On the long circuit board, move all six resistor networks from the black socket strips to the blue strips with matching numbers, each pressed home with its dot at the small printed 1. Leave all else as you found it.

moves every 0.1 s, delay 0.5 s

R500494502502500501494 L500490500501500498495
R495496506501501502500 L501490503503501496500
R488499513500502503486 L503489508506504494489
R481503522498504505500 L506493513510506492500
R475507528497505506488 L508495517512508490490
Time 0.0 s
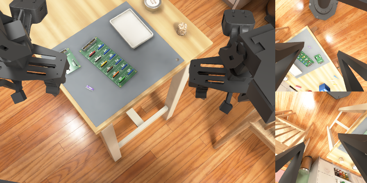C568 R547634302500600499401500516066 L457628304498600499401499516066

R470510532496505508500 L510498520514509489500
R466513535496505509487 L511502523516511489490
R462515539495506510500 L512505526517511489500
R461516541494507510487 L514506528518512488489
R459516543494507510500 L514512529518513489500
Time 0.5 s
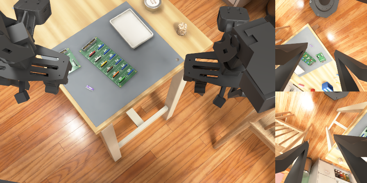C568 R543636306497600496402498518039 L458630306501600504402500520044

R458517543493507511488 L514522531517513490490
R457517543494507511500 L514525531517513490500
R456517543494507511500 L514525531517513490500
R461516537494506510500 L513524528516512492500
R467516527494505509500 L512520524514511493500
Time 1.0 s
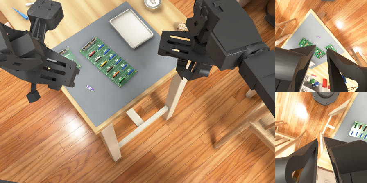C568 R530644319486598488404489528012 L463639315513597521407505536022

R473515519494504507500 L511516521512509494500
R477515512494504507500 L511514519511509493500
R478515506495504507500 L511515520511509493500
R479511502497504508500 L510514520511509493500
R481510499497504507500 L509512519511508494500
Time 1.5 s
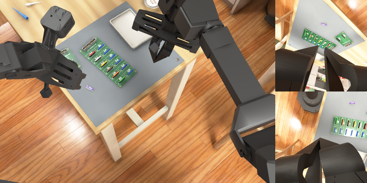C568 R514654336471593479410481539000 L468651326529588538415505553012

R485502500499503506500 L507508514509506495500
R489497502
hold
R496492501 L502496502
hold
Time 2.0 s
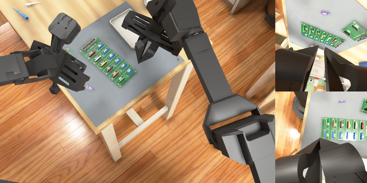C568 R507664339462588472415479548000 L472659333541579546423503564012

hold
hold
L507498509501501500500
L514502516501502500500
L520508523500503501500
L522512526499502501500
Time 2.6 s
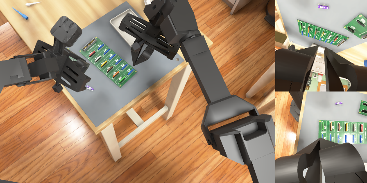C568 R504666339459587472417477550000 L474662336545575548426501567012

L522517525499502502500
L521518522499501502500
L518515517500501501500
L514511513500501500500
L510503510
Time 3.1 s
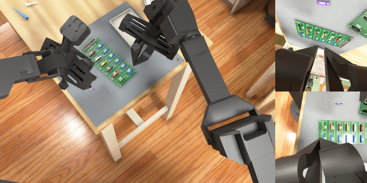C568 R504666339459587472417477550000 L477666339544577547428499569012

hold
hold
hold
hold
L502486502500499498500
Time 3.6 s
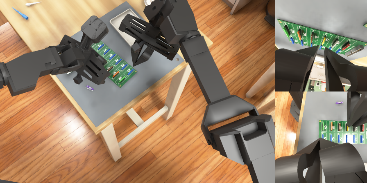C568 R504667339459587471417477550000 L483677346541580544430497571012

L501484500498498499500
L501483500
hold
hold
hold
hold
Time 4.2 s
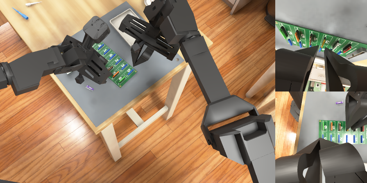C568 R504667339459586471417477550000 L483678346541580543430497571012

L506478505502500496488
hold
hold
hold
hold
R492486505502504503500 L506477505503501496500
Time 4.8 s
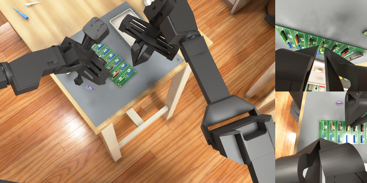C568 R504667339459586471417477550000 L482679345538582542429498570011

R487483507503508504500 L505475505503502496500
R482480510504512505500 L505474505503503496500
R480477510505514506500 L503474505502504496500
R478473511505515506500 L503473506502504496500
R478475511504515506500 L503473506502505496500
R479481511503515506500 L503473507503504495500
R480485510503515505500 L504473507503505495500
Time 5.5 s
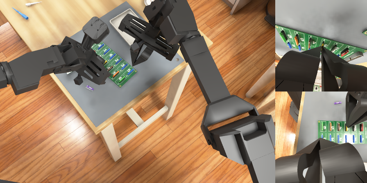C568 R503667339457586472419477554000 L482679345539582541429498570001

R481486510503515505500 L503473507503507496500
R482486509503514505500 L503472508503509496500
R486483507 L502472508503511496500
L501474509503511496500
R494475506505502503500 L501482509502510497500
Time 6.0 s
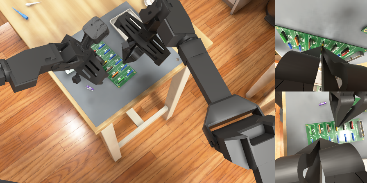C568 R496668342449584481432474569000 L482679345541583538434498575001

L501490508501509497500
L501492508500508498500
L502492506500507498500
hold
hold
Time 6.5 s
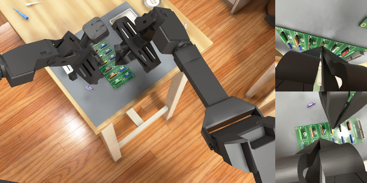C568 R492673343444582488445474579000 L481679346546583533445497584001

hold
R497487506503497502500
R498500508503494501500
R499509508503494500500
R502515506502496499500
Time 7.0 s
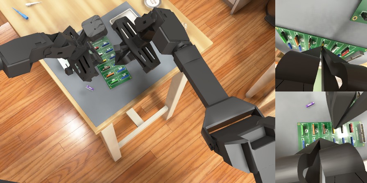C568 R492673343444582489446474580000 L481679347550583527456497590001

R506514502501498497500
R510514499499499495500
R509510498
R509509498
hold
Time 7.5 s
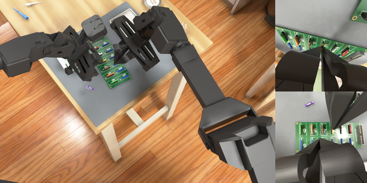C568 R491675344445582487442473577000 L481679347550583526456498590001

hold
L507468507504500495500
L511447510506500492500
L512436511507500491500
L513430511
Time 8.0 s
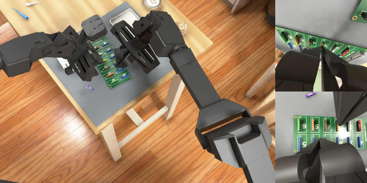C568 R492679344447583486440474576000 L481679347550583526456498590001

L512431510
R509509498498500496500 L511434510507500492500
L511436509
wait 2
L511441511
L513443512506499491500
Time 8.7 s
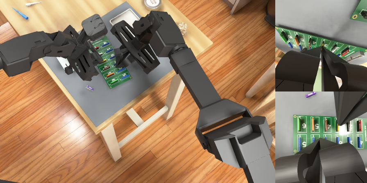C568 R492679344447583487440474576000 L481679347550583526456498590001

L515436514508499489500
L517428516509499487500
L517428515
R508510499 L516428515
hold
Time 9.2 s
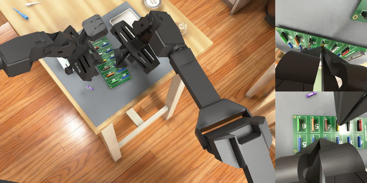C568 R492679344447584486440475576000 L481679346549583526456498590001

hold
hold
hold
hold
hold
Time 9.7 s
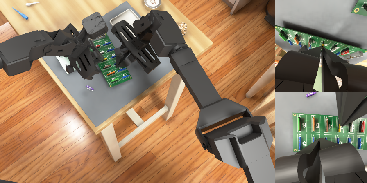C568 R492679344447584486440475576000 L482677347550582528455497589002

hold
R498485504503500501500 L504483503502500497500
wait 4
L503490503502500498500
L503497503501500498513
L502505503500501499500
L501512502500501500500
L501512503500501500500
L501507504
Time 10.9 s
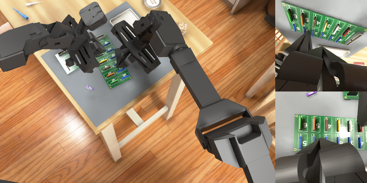C568 R492679344448584486440475576000 L484669349554578530455497589000

L502502504
hold
hold
hold
R497482505503500502500 L500491502
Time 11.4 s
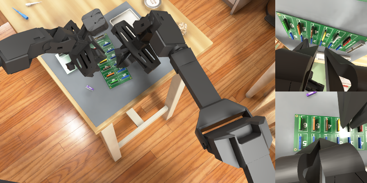C568 R492679344448584486440475576000 L483675348553580528456497590013

R498482505 L499490500500500499500
R503496502502500498500 L498490499500500500500
R508511499500500495500 L499488500
R509514498499500495500
hold
R510514498498500496500
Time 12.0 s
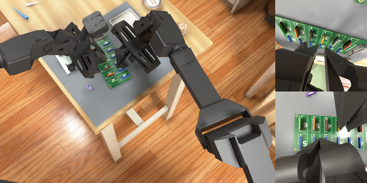C568 R492679344448584486440475576000 L483677349553580528456497590013

hold
L503482503
hold
hold
L504481503
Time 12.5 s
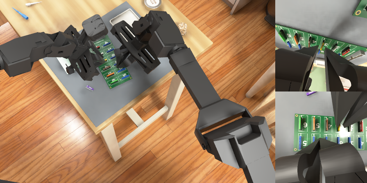C568 R492679344449585487440476576000 L482679347551581527457497590013

L504480503
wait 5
L505479504502500497487
hold
hold
hold
hold
L509461508505500494500
L513446511506499491500
L514443512507499490500
L514442512
hold
hold
L515439512
L516436513508500489500
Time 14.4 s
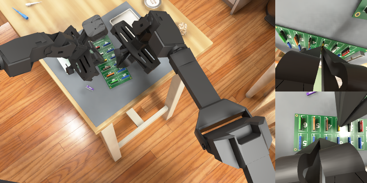C568 R492679344449585487440476576000 L482680347551582527457498590001

hold
R509514497 L515437512
hold
hold
L516434512507499489500
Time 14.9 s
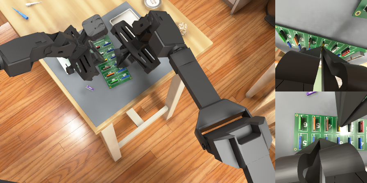C568 R492679344449585487440476576000 L482679348551581527456497590001

L516431513508499488500
L516431513
L516432512
hold
hold
hold
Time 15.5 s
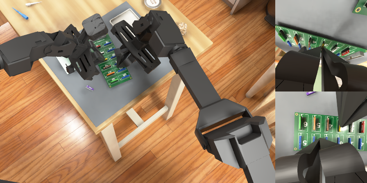C568 R493679344449585487440476576000 L482679348552581527457497590001

L511446509506499491500
L508459506504499494500
L504473503502499496500
L501484501501499498500
L500486500
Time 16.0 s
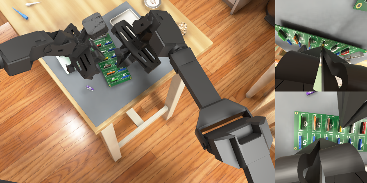C568 R493679344449585487440475576000 L483678348552581528457497590001

L501484501501500498500
hold
L503480504
hold
hold
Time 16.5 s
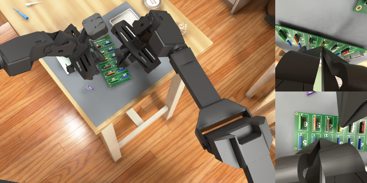C568 R493679344449585487439476576000 L482679348552581527456497590001

R506500500500500498500
R503486503502500500500
R500472505504500501500
R497460508506500503500
R495457509508501504500
R494456509509503506500
R494461508510505508500
R494468507511507508500
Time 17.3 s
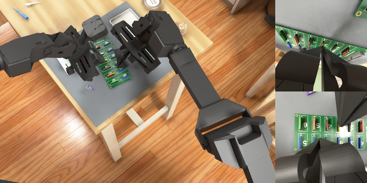C568 R493679344449585487439476576000 L482679347552581527457497590001

R495472507511507508500
R496473507511507507500
hold
hold
hold
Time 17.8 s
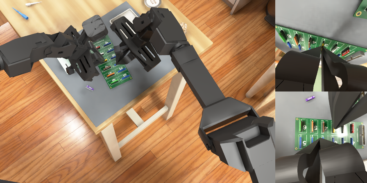C568 R492674345447584491442471576000 L482679347552581527457497590001

R498491504503502503500
R498505502502502503500
R499511501502502502500
R501514500501501500500
R507528493497500496500
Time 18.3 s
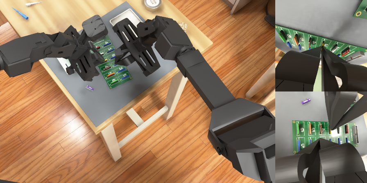C568 R491674345442581501449463578000 L482679347551581527457497590001

R511539487494498493500
R512539485494498493500
R512539485
hold
R512539485
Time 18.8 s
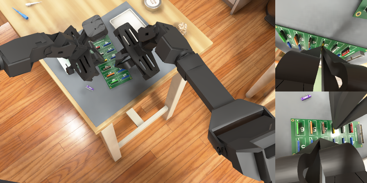C568 R491678345441581502451462578000 L482679347551581527457497590001

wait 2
L507463507504499495500
L511447509505499492500
L512437510506499491500
L513434510
L510445508
L506459506504500495500
L505467505503500496500
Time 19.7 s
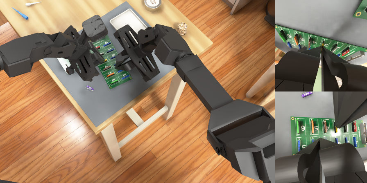C568 R491679344441581502451462578000 L482679347551581527456497590001

L504468504
hold
hold
R510519490496499496500
R507499495499499498500
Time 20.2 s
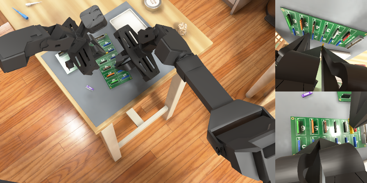C568 R491679344442581502451462578000 L483671348554579529456497590001

R504480500501500500500
R503463505504500502500 L507470504
R511457507505501503500 L517485496502500498500
R520455509507501504500 L528501488500500499500
R533461509 L537509480499500501500
R540471509506501503500 L538512476
R532476508 L530502482500502501500
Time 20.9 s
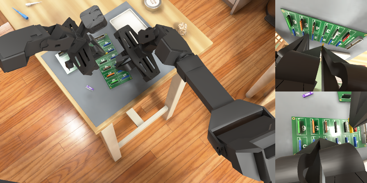C568 R492679344442581502450462578000 L483671348553580529456497590001

R518477507 L519496492
L508493501
hold
hold
hold
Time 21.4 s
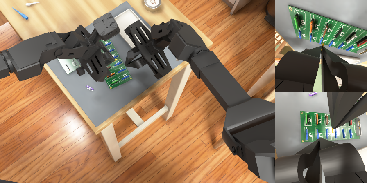C568 R500674344441580503450460577000 L491676344552581527455498589001

hold
L505487504
hold
L505489504
L504492503
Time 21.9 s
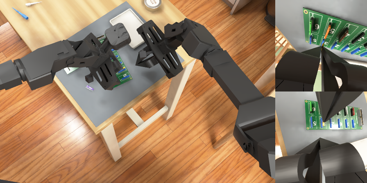C568 R506674345440580504451460578000 L495678341551582526457498590001

L503493503
hold
hold
hold
hold
L503485502
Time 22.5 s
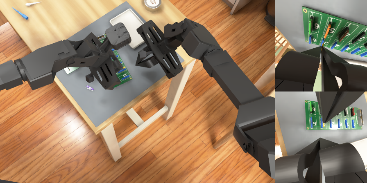C568 R506674344440580504451460578000 L495678341551582526457498590001

L503481501500499497500
L502487501500499498500
L502494500499499499500
L502495500
L502495501500500499500
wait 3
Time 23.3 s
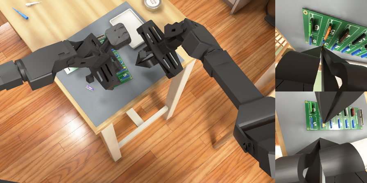C568 R506674344440580504451460578000 L495679341551582526456499590001

L504486502501500498511
L505479502502500497500
L507466504503500495500
L509457505504500493500
L509455505
L509455505504500493488
hold
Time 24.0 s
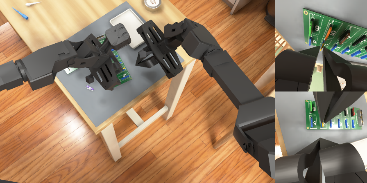C568 R506674344440580504451460578000 L495679340550583526456499590012

hold
hold
L506471503502500496500
L502490500501500499500
L496513496498500503500
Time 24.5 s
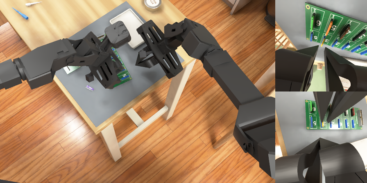C568 R506674344440580504451460578000 L495677341551582526456499590000

L489535492496500507500
L482552488494500511500
L482550488494500511500
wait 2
L488527492496500507500
L494504496499500503500
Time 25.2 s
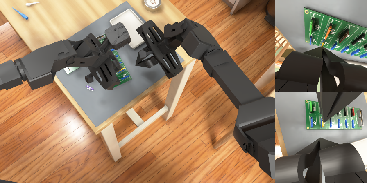C568 R506674344440580504451460578000 L495678340550583526456499590000

L501480501501500498500
L506461504503500495500
L507457505
R495478505 L505457504503500494513
R486484505503500501500 L501458502504500493500
R475490503501500501500 L495461499505501492500
R465491503500500500500 L491468497506501492500
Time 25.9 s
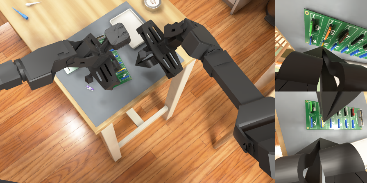C568 R506674344440580504451460578000 L494678340550583526456499590000

R460496500 L489474497506501492500
R464495500 L491488498504500495500
R473494502501499500500 L494501499502500497500
R484493504 L498500501
hold
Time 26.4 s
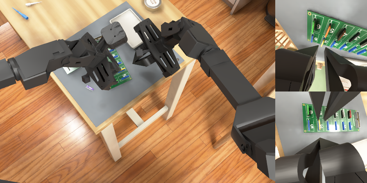C568 R502673345440580504452460579000 L493676339551582526456498590013

L502490503501499498500
hold
hold
hold
R497495507503500501500 L502478503502500497500
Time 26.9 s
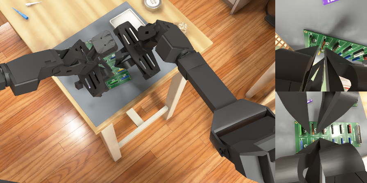C568 R491675344441581501451463579000 L488679337553580528457497590013

R497500508504500501500 L502469503503501495500
R497504508 L503467503
R499506506503499500500 L505463505504500494500
R501512500500499499500
R505519495498498497500
R509529489496498495500
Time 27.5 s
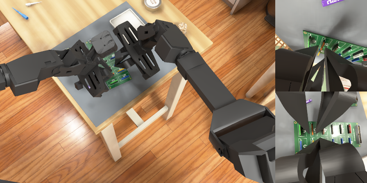C568 R491675344442581502451463579000 L488680337553580528456497590013

R512539485494497493500 L506470505503500495500
R512541483493498493500
hold
hold
R513541483 L504475503502500497500
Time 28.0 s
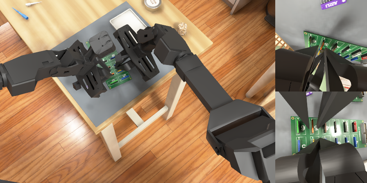C568 R491679344442582502450463579000 L487679337553580528457497590013

L503480502501500498500
L503481501
hold
hold
hold
hold
L505479503502500497487
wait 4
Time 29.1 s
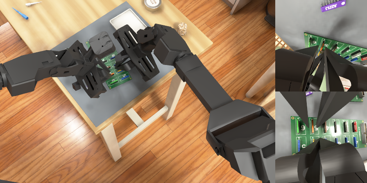C568 R491679344442582502450463578000 L487679336553580527457497590013

L509462505504500494500
L512447507505500492500
L514438508506500491500
L514432509
L513433508
L510447506505501493500
L506466503503500496500
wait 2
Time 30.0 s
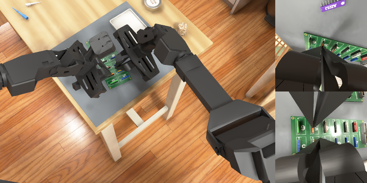C568 R491679344442582502450463578000 L487678336553580528457497590001

hold
R509519490496498495500 L511479502502500496500
R506497497499499498500 L515488500501500497500
R503475505503499500500 L519498498500500499500
R502457512505500503500 L519511495499500501500
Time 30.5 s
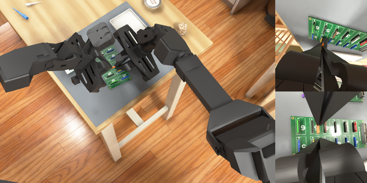C568 R491679344442582502450463578000 L488671337555579529457496590001

R509461518505500503500 L523509494499500501500
R517468525505500503500 L525502496500500500500
R527476530 L521498498
R532485531 L515496499501500499500
R527492524
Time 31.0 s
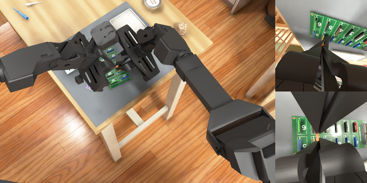C568 R492679344443582501449464578000 L491671337554579529457497590001

hold
R504489508503499501500
hold
hold
hold
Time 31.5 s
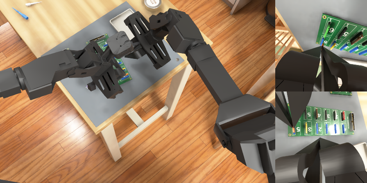C568 R500674351441581502450462578000 L497677335552581527457497590001

hold
L506480503501500496500
L508475503502500495500
L507482502501500496500
L505491502501500498500
L504493502
hold
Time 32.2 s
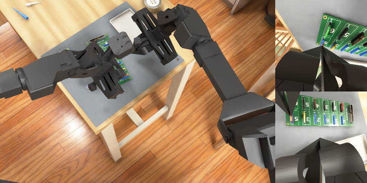C568 R503674354441581503450461578000 L497678335552581527457497590001

L504492502
hold
hold
hold
L505483502501500497511
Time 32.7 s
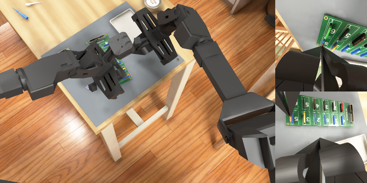C568 R503674354441581503450461578000 L497678335552581527457498590001

L506478503502500496500
L508472504503500495500
L510467506503500494500
L510466506
hold
hold
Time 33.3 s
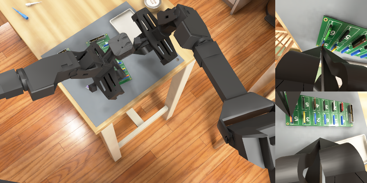C568 R503674354441581503450461578000 L497679335552581527457498590009

hold
hold
L507473504503500496488
hold
hold
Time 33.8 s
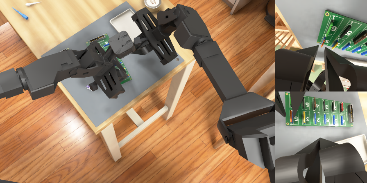C568 R503674354441581503450461578000 L498677335553580527457498590012

hold
L504484501501500497500
L499502498499500500500
L492522494497500504500
L484543490495500509500
L481549489494500511500
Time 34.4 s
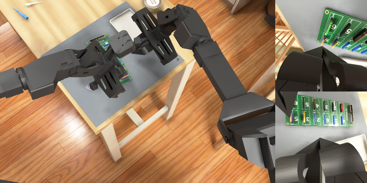C568 R503674354441581503450461578000 L498677335553580528457497590000

L481550489
hold
hold
L487527493496500507500
L494504497499500503500
L501480501501500498500
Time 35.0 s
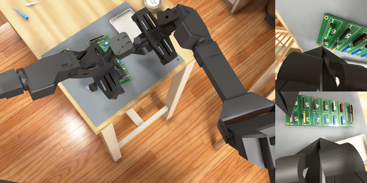C568 R503674354441581503450461577000 L498678335552581527457498590000

R495488502 L507460505503500495500
R487481497503500502500 L507457505503500494500
R478473491504501503500 L505457505503500494513
R470470485504502503500 L501457502504500492500
R466465483504502503500 L494462499505500491500
R469470485 L490468497506500490500
R477477488 L488474496506500491500
R486479496 L490488497504500493500
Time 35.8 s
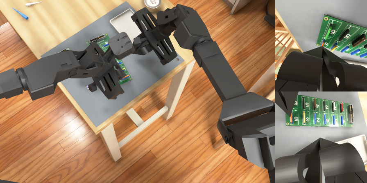C568 R503674353441581502450462578000 L497678335552581527457498590000

L493501498502500496500
L498499500
L501492502501500498500
R497474505
hold
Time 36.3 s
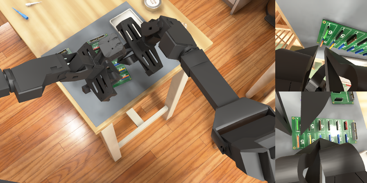C568 R492674345441581502451462579000 L494675333556578529457497590013

hold
hold
R495487506504500502500
R494499506503500501500
R494506505
R496511503501499500500
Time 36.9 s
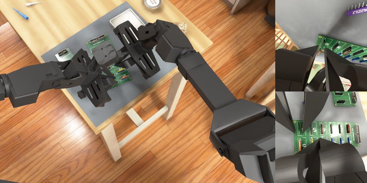C568 R491675344441581502451463579000 L491679331557577529457497590013

R500515498500498498500
R504518494498498497500
R508529489496498495500
R512539484494497493500
R512542483493497492500
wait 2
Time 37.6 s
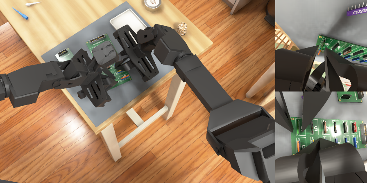C568 R491679344442581502451463579000 L491679331557577529457497590013

L504483503502500497487
L506479503
L506478503
hold
L506478503502500496500
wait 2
L509463504503500494500
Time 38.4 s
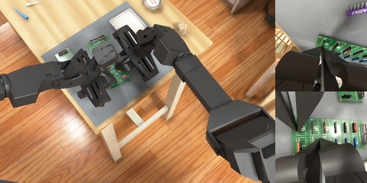C568 R491679344442582502450463579000 L491679331556577529457497590001

L510450506504500492500
L512441506505500491500
L512435507
L509448505504500493500
L505463503502500496500
L505469503
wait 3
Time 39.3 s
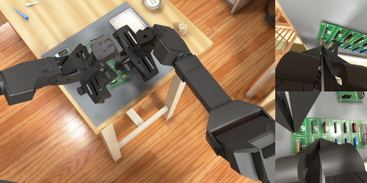C568 R491679344442582502450463578000 L492672332559575531457497590001

R510522488495498495500
R508502493498499498500
R505481499501500500500
R504464505503500502500 L506471506
R507458508505501503500 L505483516502500497500
R512455510507501504500 L503496529501500498500
R520460510 L500502542500499500500
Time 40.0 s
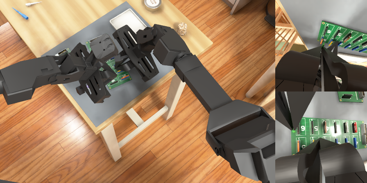C568 R491679344442582502450463578000 L492672332558576530457497590001

R524469508 L497505549
R520475506 L498497548
L501493539500499499500
L504494526
L505494514
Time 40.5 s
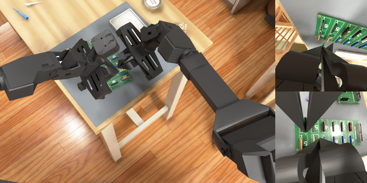C568 R494675343442581502450463578000 L493672335559575530459496591001

L506492507
hold
L505488503
hold
hold
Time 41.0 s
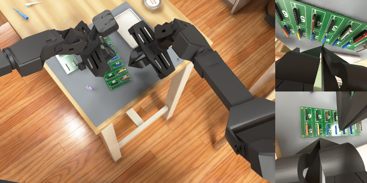C568 R501674344442581503451462579000 L490677350556578529457497590001

L505487503501500497500
L506488502
L506491502
L505493502501500498500
L505493502
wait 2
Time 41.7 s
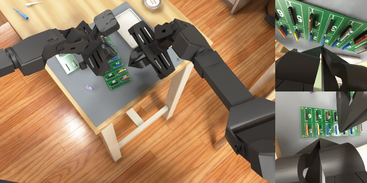C568 R501674344441581503451462579000 L491678351556578529457497590001

hold
hold
L505482503502500497511
L506475504502500496500
L507464505503500495500
L508455506504500494500
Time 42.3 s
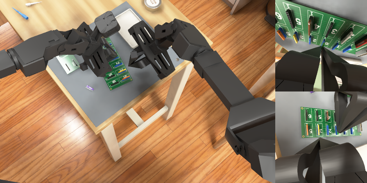C568 R501674344441581503451462579000 L491679351556578529457498590001

L509452506505500493500
hold
L508456506505500494488
L507463505
hold
L506466504503500495500
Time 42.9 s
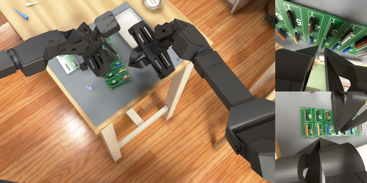C568 R501674344441581503451462579000 L491679351556578528457498590012

L506468504
L504478502502500497500
L501490501501500499500
L499502499500500501500
L495516497498500503500
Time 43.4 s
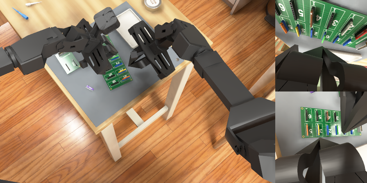C568 R501674344441581503451462579000 L492676351557577529457497590000

L489536492495500507500
L484549488493501510500
L483550487493501510500
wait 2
L489527491496500506500
L495505496499500502500
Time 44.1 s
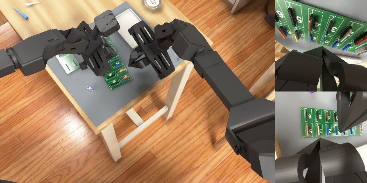C568 R501674344441581503451462579000 L491678351556578529457497590000

L501481500501500498500
R497476506 L506462505504500495500
L506459505
L505459505504500496500
L504461504
hold
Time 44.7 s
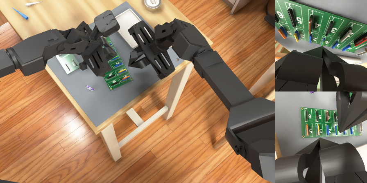C568 R501674344441581503451462579000 L491678351556578529457498590000

hold
hold
hold
L501489501501500499500
L496510498498500502500
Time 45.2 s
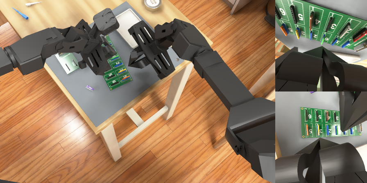C568 R501674344441581503451462579000 L490676351556578529457497590000

L492525494496500505500
L488537491495500507500
L484545489494501509500
L480556486492501512500
L479559485
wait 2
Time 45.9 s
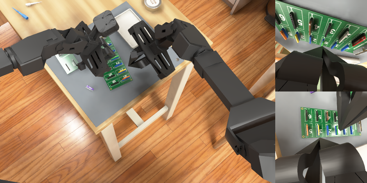C568 R501674344441581503451462579000 L490678350554579528457497590000

L483542488494501509500
L488525492496500506500
L493508495498500503500
L498490499500500500500
L503473503502500497500
R495478506 L508459506504500495500
R487484505503500501500 L508456505504500494500
R477491504501500501500 L507457502504500494513
R470495503 L505457495505500493500
R470501500500498501500 L501462487505500492500
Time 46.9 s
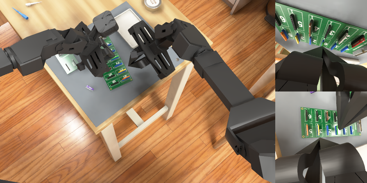C568 R501674344441581503451462579000 L489678350554579528457498590000

R478497501 L499468481505501491500
R488493503 L498474479505501491500
L498488484504501494500
L498500490502500497500
L500499497
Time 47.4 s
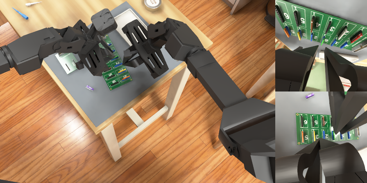C568 R495674344441581502452463579000 L489676349555579529457497590013

hold
hold
hold
R499498504502501500500 L504484501500499497500
R500505503 L504480500
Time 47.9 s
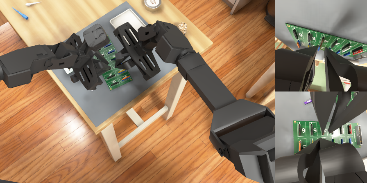C568 R491675343441581501451463579000 L486679342558576530458497591013

R500509502501501500500 L505479500499499497500
R502514499500500499500
R506526492497499496500
R511537486495498493500 L506477503
R512541484494497493500 L506477503502500496500
R512541484
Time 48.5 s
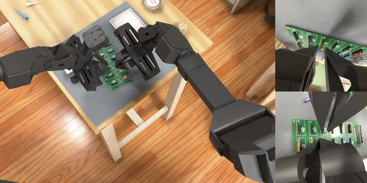C568 R492677344442581502451463579000 L486679342558576530457498590013

hold
R512541484493498493500 L506477504
hold
hold
L506476505503500496500
L507475505
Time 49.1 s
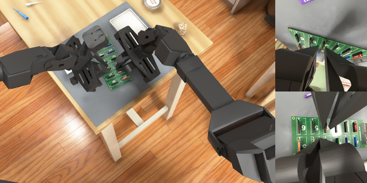C568 R492679343442582502450463579000 L485680341558577528457499590013

L507475505503500495500
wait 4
L505477504503500496487
hold
L506477503502500497500
hold
hold
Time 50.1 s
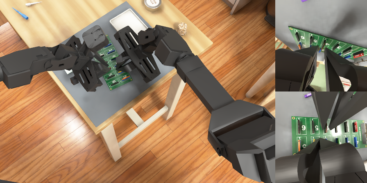C568 R492679343442582502450463579000 L486679341558576528457499590013

L508462505504500494500
L510449508505500492500
L511440508
L511438508506499492500
L508450506504499494500
L506461505
L505467503503501496500
hold
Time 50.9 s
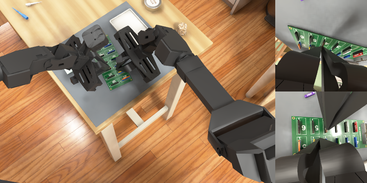C568 R492679343442582502450463579000 L486678341559576529457499590001

hold
L506468504
L506468504
hold
L506471506
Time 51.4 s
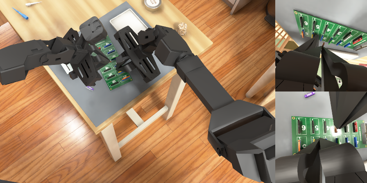C568 R492679343442582502450463579000 L487672342560574530457498590001

L504484516502500497500
L502497529502500498500
L500503542501499500500
L496505549
L498496547
L501492540501500499500
L504493526
L505494515
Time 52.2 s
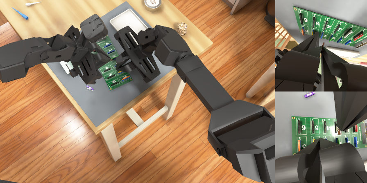C568 R492679343442582502450463579000 L488671344561574530458498591001

L505492507
hold
hold
hold
hold
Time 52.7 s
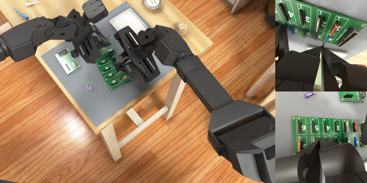C568 R492679343442582502450463579000 L485676360558576530457498590001

L503487505503500498500
L503487506504500499500
hold
hold
hold
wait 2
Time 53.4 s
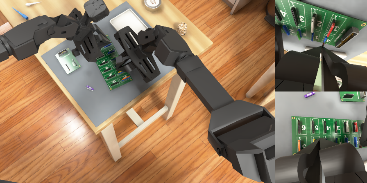C568 R492679343442582502450463579000 L485677361558576529458497591001

L505481504502500496500
L506477503
L504486502501499497500
L502495501500499499500
L502497501
L502498501
hold
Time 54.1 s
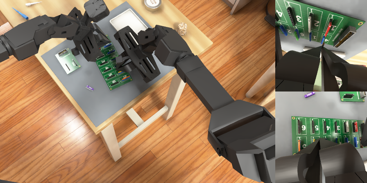C568 R492679343442582502450463579000 L485677362557576530458496591001

hold
hold
L502494502501500499500
L501496502
L501497502
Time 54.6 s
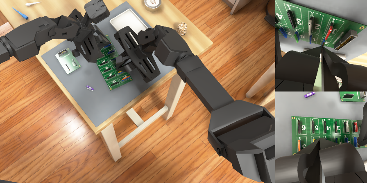C568 R492679343442582502450463579000 L485679361557576530457497590001

L501496502500500500500
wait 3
L503485503502500498511
L505475505503500496500
L507463506504500495500
L508454507505500494500
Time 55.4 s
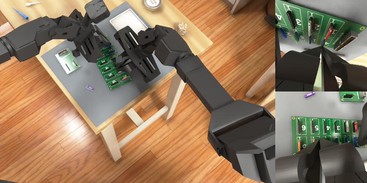C568 R492679343442582502450463579000 L485679361557577530457497590001

L509452508
L509452508505500493488
L508454507
hold
hold
L505466506
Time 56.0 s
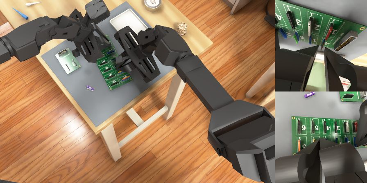C568 R492679343442582502450463579000 L485679361557577530457497590012

L503478504503499497500
L500490502501500499500
L498502500500500501500
L496515498498500503500
L489535492495500507500
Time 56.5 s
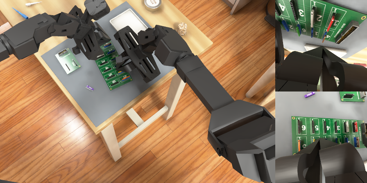C568 R492679343442582502450463579000 L486675362558575530457497590000

L484548487493501509500
L482550486493501510500
L482551486
hold
hold
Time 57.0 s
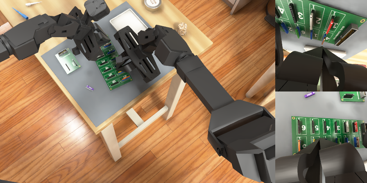C568 R492679343442582502450463579000 L485678361557576530457497590000

R509527488495498495500 L487534490494501507500
R506513492497499496500 L491519493496500505500
R504498496499499498500 L495502497499500502500
R501484501502499500500 L499486501501500500500
R498469505504500502500 L504471505503500497500
R495457509506500503500 L507457509505500495500
R495452510 L507455509
R494454510 L504457508504499494513
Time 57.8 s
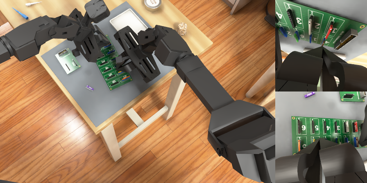C568 R492679343443582502450463579000 L485678361557577530457497590000

R491469512505500501500 L497461504
R488485514504500499500 L490462501504499494500
R486493515504500499500 L485466499
R487503512503500498500 L483472498
R490498510 L486487499502499496500
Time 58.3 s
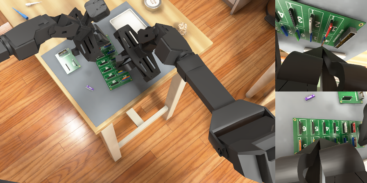C568 R492677343443582501450464579000 L485677361557577530458496591000

L490500499501499497500
L496499501500499498500
L500491503
hold
hold
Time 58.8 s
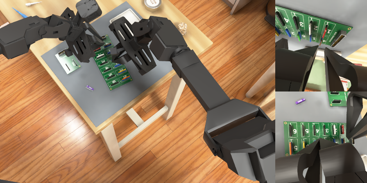C568 R489675347444583504450463578000 L480676359558576530458496590013

R498497503 L504476502503500496500
R499505502502500500500 L506467500504500494500
R500510502 L506463500
R502515499500500499500
R507528492497499496500
R512540485494498493500
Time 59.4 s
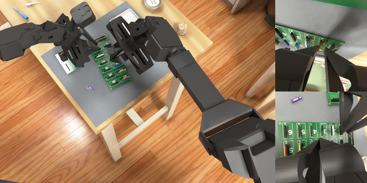C568 R488676348445583504450463578000 L477680358558576530457497590013

R513544483493498492500
R513545483
hold
hold
L504482503502500497500
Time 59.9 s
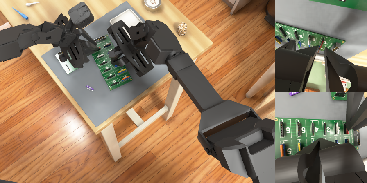C568 R488679348445584505449463578000 L477678357559575530457497590013

L502493503501500499500
L502496503
hold
L502495503
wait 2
L505483505502499497500
L507477505502498495500
L508475505
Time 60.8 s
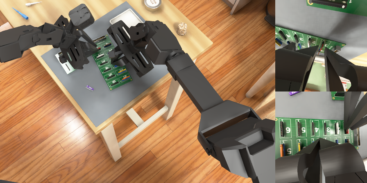C568 R488680348446584505449462578000 L477680357558576530457497590013

hold
L507476505
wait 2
L508476505502499495500
L508476505502498494500
hold
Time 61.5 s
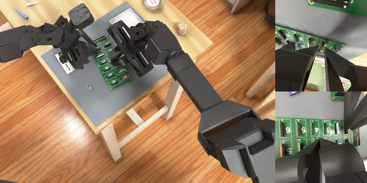C568 R488680348446584505449462578000 L477680357558575530456499590013

hold
hold
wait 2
L504480504503502499500
L502481503504503501500
L502482503
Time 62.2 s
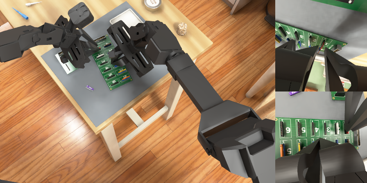C568 R488680348446584505449462578000 L477679357560574530455500589013

L503480504504502499500
hold
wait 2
L507477505502499496500
L508476505501498494500
hold
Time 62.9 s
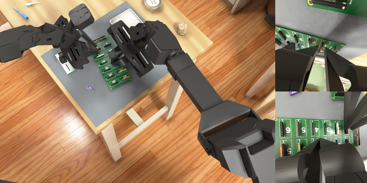C568 R488680348446584505449462578000 L477680357558576530457498590013

hold
hold
hold
hold
L505478505503500497487
hold
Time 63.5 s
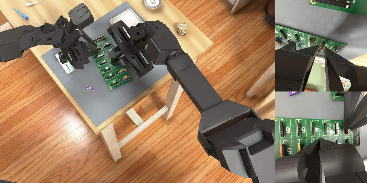C568 R488680348446584505449462578000 L477680357559575529456500590013

hold
hold
hold
L507463506504500495500
L509449508505499493500
L510440509506499492500
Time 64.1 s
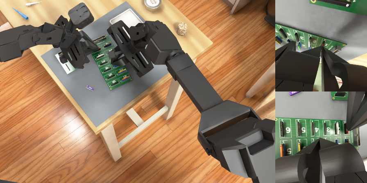C568 R488680348446584505449462578000 L477680357559575529456500590001

L510434510
L509435509
L509438508505500493500
L508438508
hold
L509439508506500493500
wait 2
L511438510507499492500
L513437512508499490500
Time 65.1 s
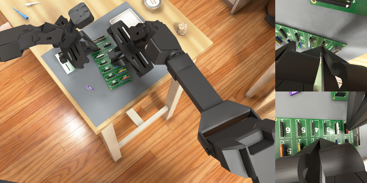C568 R488680348446584505449462577000 L477680357559576529456500590001

L514433514
L514430514509499489500
L512442512
hold
R514544483
hold
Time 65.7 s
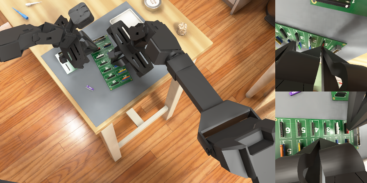C568 R488680348446584505449462577000 L477678357559575529455500590001

hold
R511524488495499495500 L511474504503499496500
R508503494498499497500 L515484501502500497500
R505481499501500500500 L518497497501500499500
R503463505503500502500 L519512493500501502500
R507457508504500503500 L521511491500501503500
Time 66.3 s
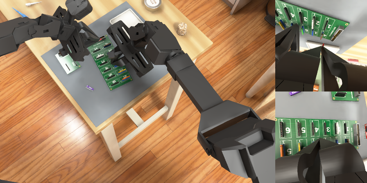C568 R488680348446584505449462577000 L479671359562572532455498589001

R512454512 L523503493501500503500
R519457515506500504500 L520496497
R524465514 L515494500
R520472511
hold
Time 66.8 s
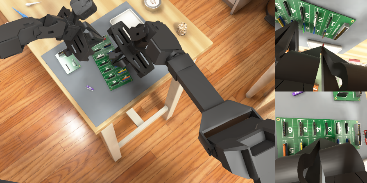C568 R489679347446584504448464577000 L482672358561572533454499589001

L504488504
R497473504
hold
hold
R496473504505500502500 L503485502
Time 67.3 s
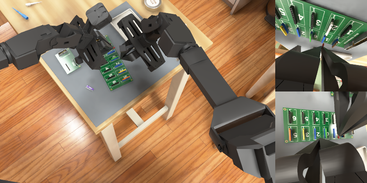C568 R496674349445584505449462577000 L488677356558575532454497589001

L502484501501500498500
L501492500500500499500
L500500499499500500500
L500500499
L501500500
L501497500
hold
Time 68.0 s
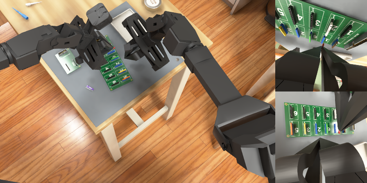C568 R498674350445584505449462578000 L488677356558575532454497589001

hold
L504485503502500498511
L505476505503500496500
L507465506504500495500
L509455507505500494500
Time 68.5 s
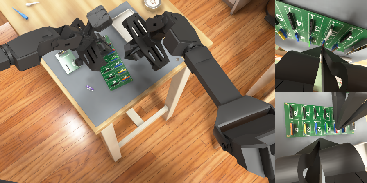C568 R498674350445584505449462578000 L487679355557576531454498589001

L509453507
L509453507505500494488
hold
L508459506504500494500
hold
L507465505
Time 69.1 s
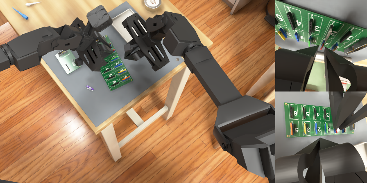C568 R498674350445584505449462578000 L487679355557576531455498589012

L503484502501500498500
L498508498499500502500
L491531492495500506500
L485550487493501509500
L485550486493501510500
L484550486
hold
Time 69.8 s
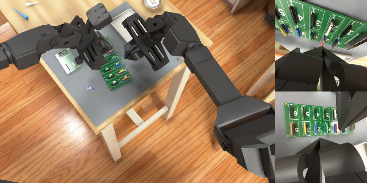C568 R498674350445584505449462578000 L488677356558575532455498589000

hold
L488535489495501507500
L492519492497501505500
L496503496499500502500
L501487500500500499500
L505471503502500497500
R494475505 L508458506504500495500
R486481505504500502500 L507456506
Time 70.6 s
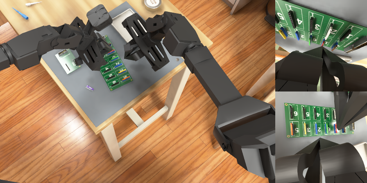C568 R498674350445584505449462578000 L487678355557576531454498589000

R476487503503500502500 L504457505504500495513
R469491502 L499458503
R468498498502498501500 L492463500504501496500
R476497499 L487468498503501497500
L486474498
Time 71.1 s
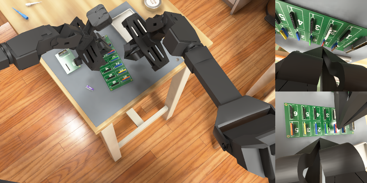C568 R498674350445584505449462577000 L487678355556577530454498589000

L488487499502500498500
L493499500501500499500
L497498501
L501492502501499499500
hold
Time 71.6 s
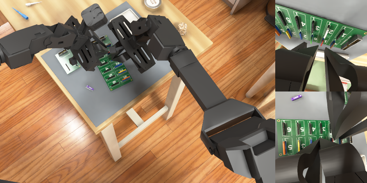C568 R488675348445583505449462577000 L483676353556577530456497590013

L502490503
hold
hold
R499497502501500501500 L504484501500500497500
R499505499 L505480500499499496500
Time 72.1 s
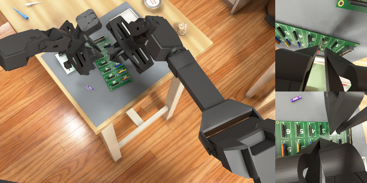C568 R488675348445583505449462577000 L480679352555578530456497590013

R499510498500500500500 L506479500
R501514497499500499500
R506527491496499496500
R511540485494498493500
R513543484493498492500
R513543483
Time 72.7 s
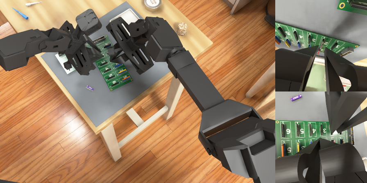C568 R488677348445583504448462577000 L480679352555578529455499589013

R513543483
hold
hold
L505478504502500497487
L506477504
L506477505503500496500
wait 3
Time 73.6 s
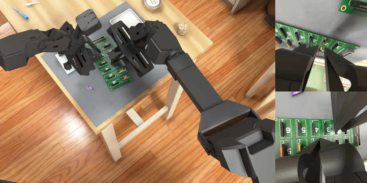C568 R488680347446584504448463577000 L480679351555578528455500589013

L508463506504500495500
L509449508505500493500
L510440509506499492500
L510438509
L508449507504499494500
L505462504503500496500
hold
L505468504
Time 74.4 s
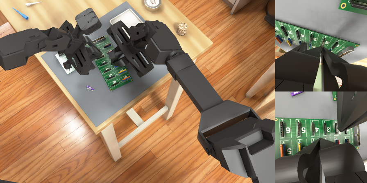C568 R488680347446584504448463577000 L480677352556578528455499589001

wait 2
R510523489495499495500
R508502494498499497500
R505481499501500499500
R504463504504500502500 L507470503
R511457506505501503500 L518483497503500498500
R521455507507501504500 L531495489502500499500
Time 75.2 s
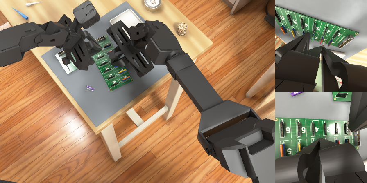C568 R488680347446584504448463577000 L481672352557577529455500589001

R532460507 L540502483502501500500
R539469506 L541508478501502502500
R531474506 L532500484
R518476505 L520495493503501499500
L509491502503500498500
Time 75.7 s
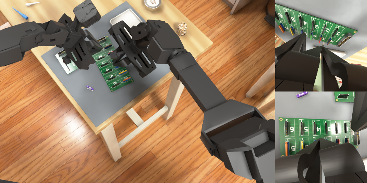C568 R490677346446584503447464577000 L482671352557577530454499589001

R496475504505500502500
hold
R496475505 L505486506
hold
hold
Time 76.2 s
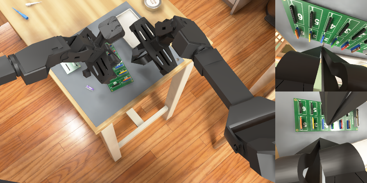C568 R503674347445584505449462577000 L494677345554579529455498589001

hold
hold
L504485502500499497500
L505482499499499496500
hold
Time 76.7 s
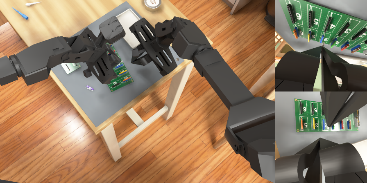C568 R503674346445584505449462577000 L494677345554578530455497589001

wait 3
L504481501
hold
hold
L504482501501500497500
L503484500
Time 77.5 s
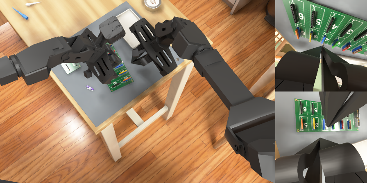C568 R503674346445584505449462577000 L494677345555578529454500589001

L502492499500500499500
L501499499500500500500
L502499500
L502499500500500499500
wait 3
L505484502502500497500
L507474504503500496500
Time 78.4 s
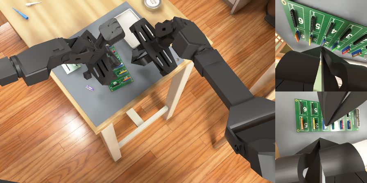C568 R503674346445584505449462577000 L493678344554579528454500589001

L507477504
L506484504502500497500
L506486503
L505486503
hold
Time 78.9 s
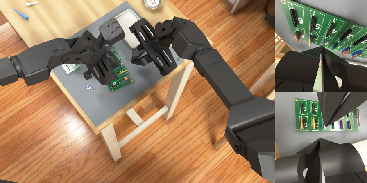C568 R503674346445584505449462577000 L494679344554579528454501589001

hold
hold
L504482503
L504479503
L503486502501500498500
L502492501501500499500
L502494502
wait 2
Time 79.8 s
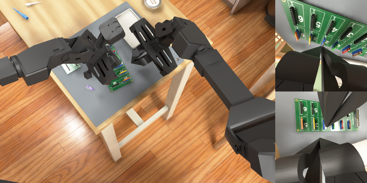C568 R503674346445584505449462577000 L494678344555579528454500589001

hold
hold
L502494501500500499500
L502496501
hold
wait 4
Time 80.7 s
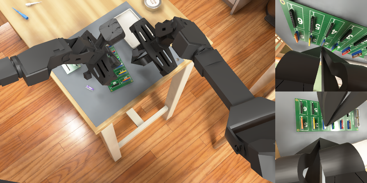C568 R503674346445583505449462577000 L493679344554579528454500589001

L503486502501500498511
L505476504502500496500
L507466505503500495500
L509457506504500494500
L509455506
L509455506504500493488
L509456506
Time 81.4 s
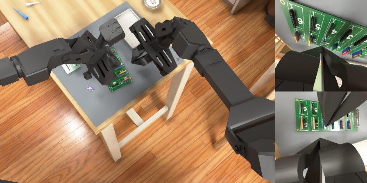C568 R503674346445583505449462577000 L493679344554579528454500589006

hold
hold
L506467505504500495500
L502486502502500498500
L497509498499500502500
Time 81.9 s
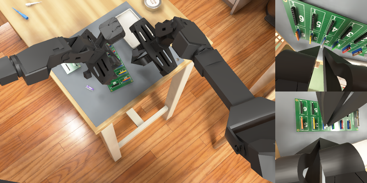C568 R503674346445583505449462577000 L494677344555579528454500589000

L489531493496500507500
L483548489494501510500
L482549489494501511500
hold
hold
R498475505 L487533491495500508500
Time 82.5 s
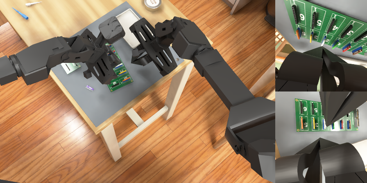C568 R503674346445583506449461577000 L494677344555579528454500589000

R499474505 L491517494497500505500
R501473504 L496500497499500502500
R502472505 L500484500501500499500
R503471505 L504468503503500497500
R505471505504500502500 L508454505504500494500
R508467504 L506449505
R512463503504500502526 L504445504503500494526
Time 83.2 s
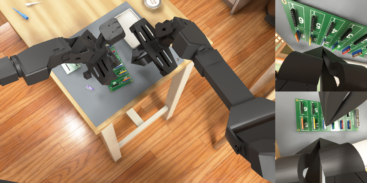C568 R503674346445584505449462577000 L493678344554580527455500589000

R516458503 L498443502
R519455503505500501534 L491444500502500496537
R518452502 L485441499
R516452501505499501514 L481439498503500495514
R512455501 L480443498
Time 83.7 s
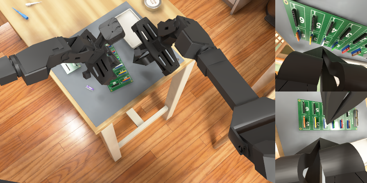C568 R504672345445583505449461577000 L493677344554580528455500589000

R509459501 L482449497
L488459499
R503472502504499501500 L495466500
R501476502
hold
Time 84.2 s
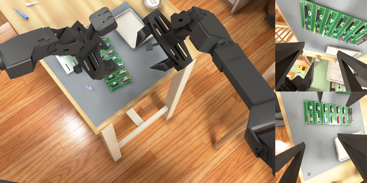C568 R511664345445583506449461576066 L489666342554580527455500589066

hold
hold
hold
hold
hold
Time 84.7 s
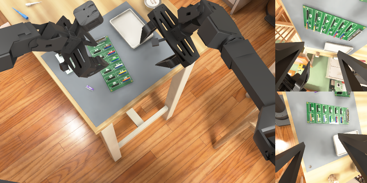C568 R513659344445583505448461576066 L483660341555579527455500589066

hold
hold
hold
hold
hold
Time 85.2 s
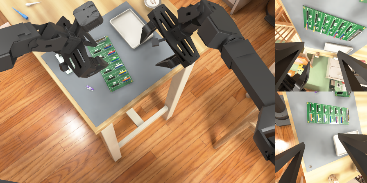C568 R513659344445583505448461576066 L483660341555579527455500589066

hold
hold
hold
hold
hold
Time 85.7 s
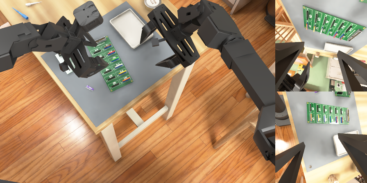C568 R513659344445583505448461576066 L483660341555579527455500589066

done
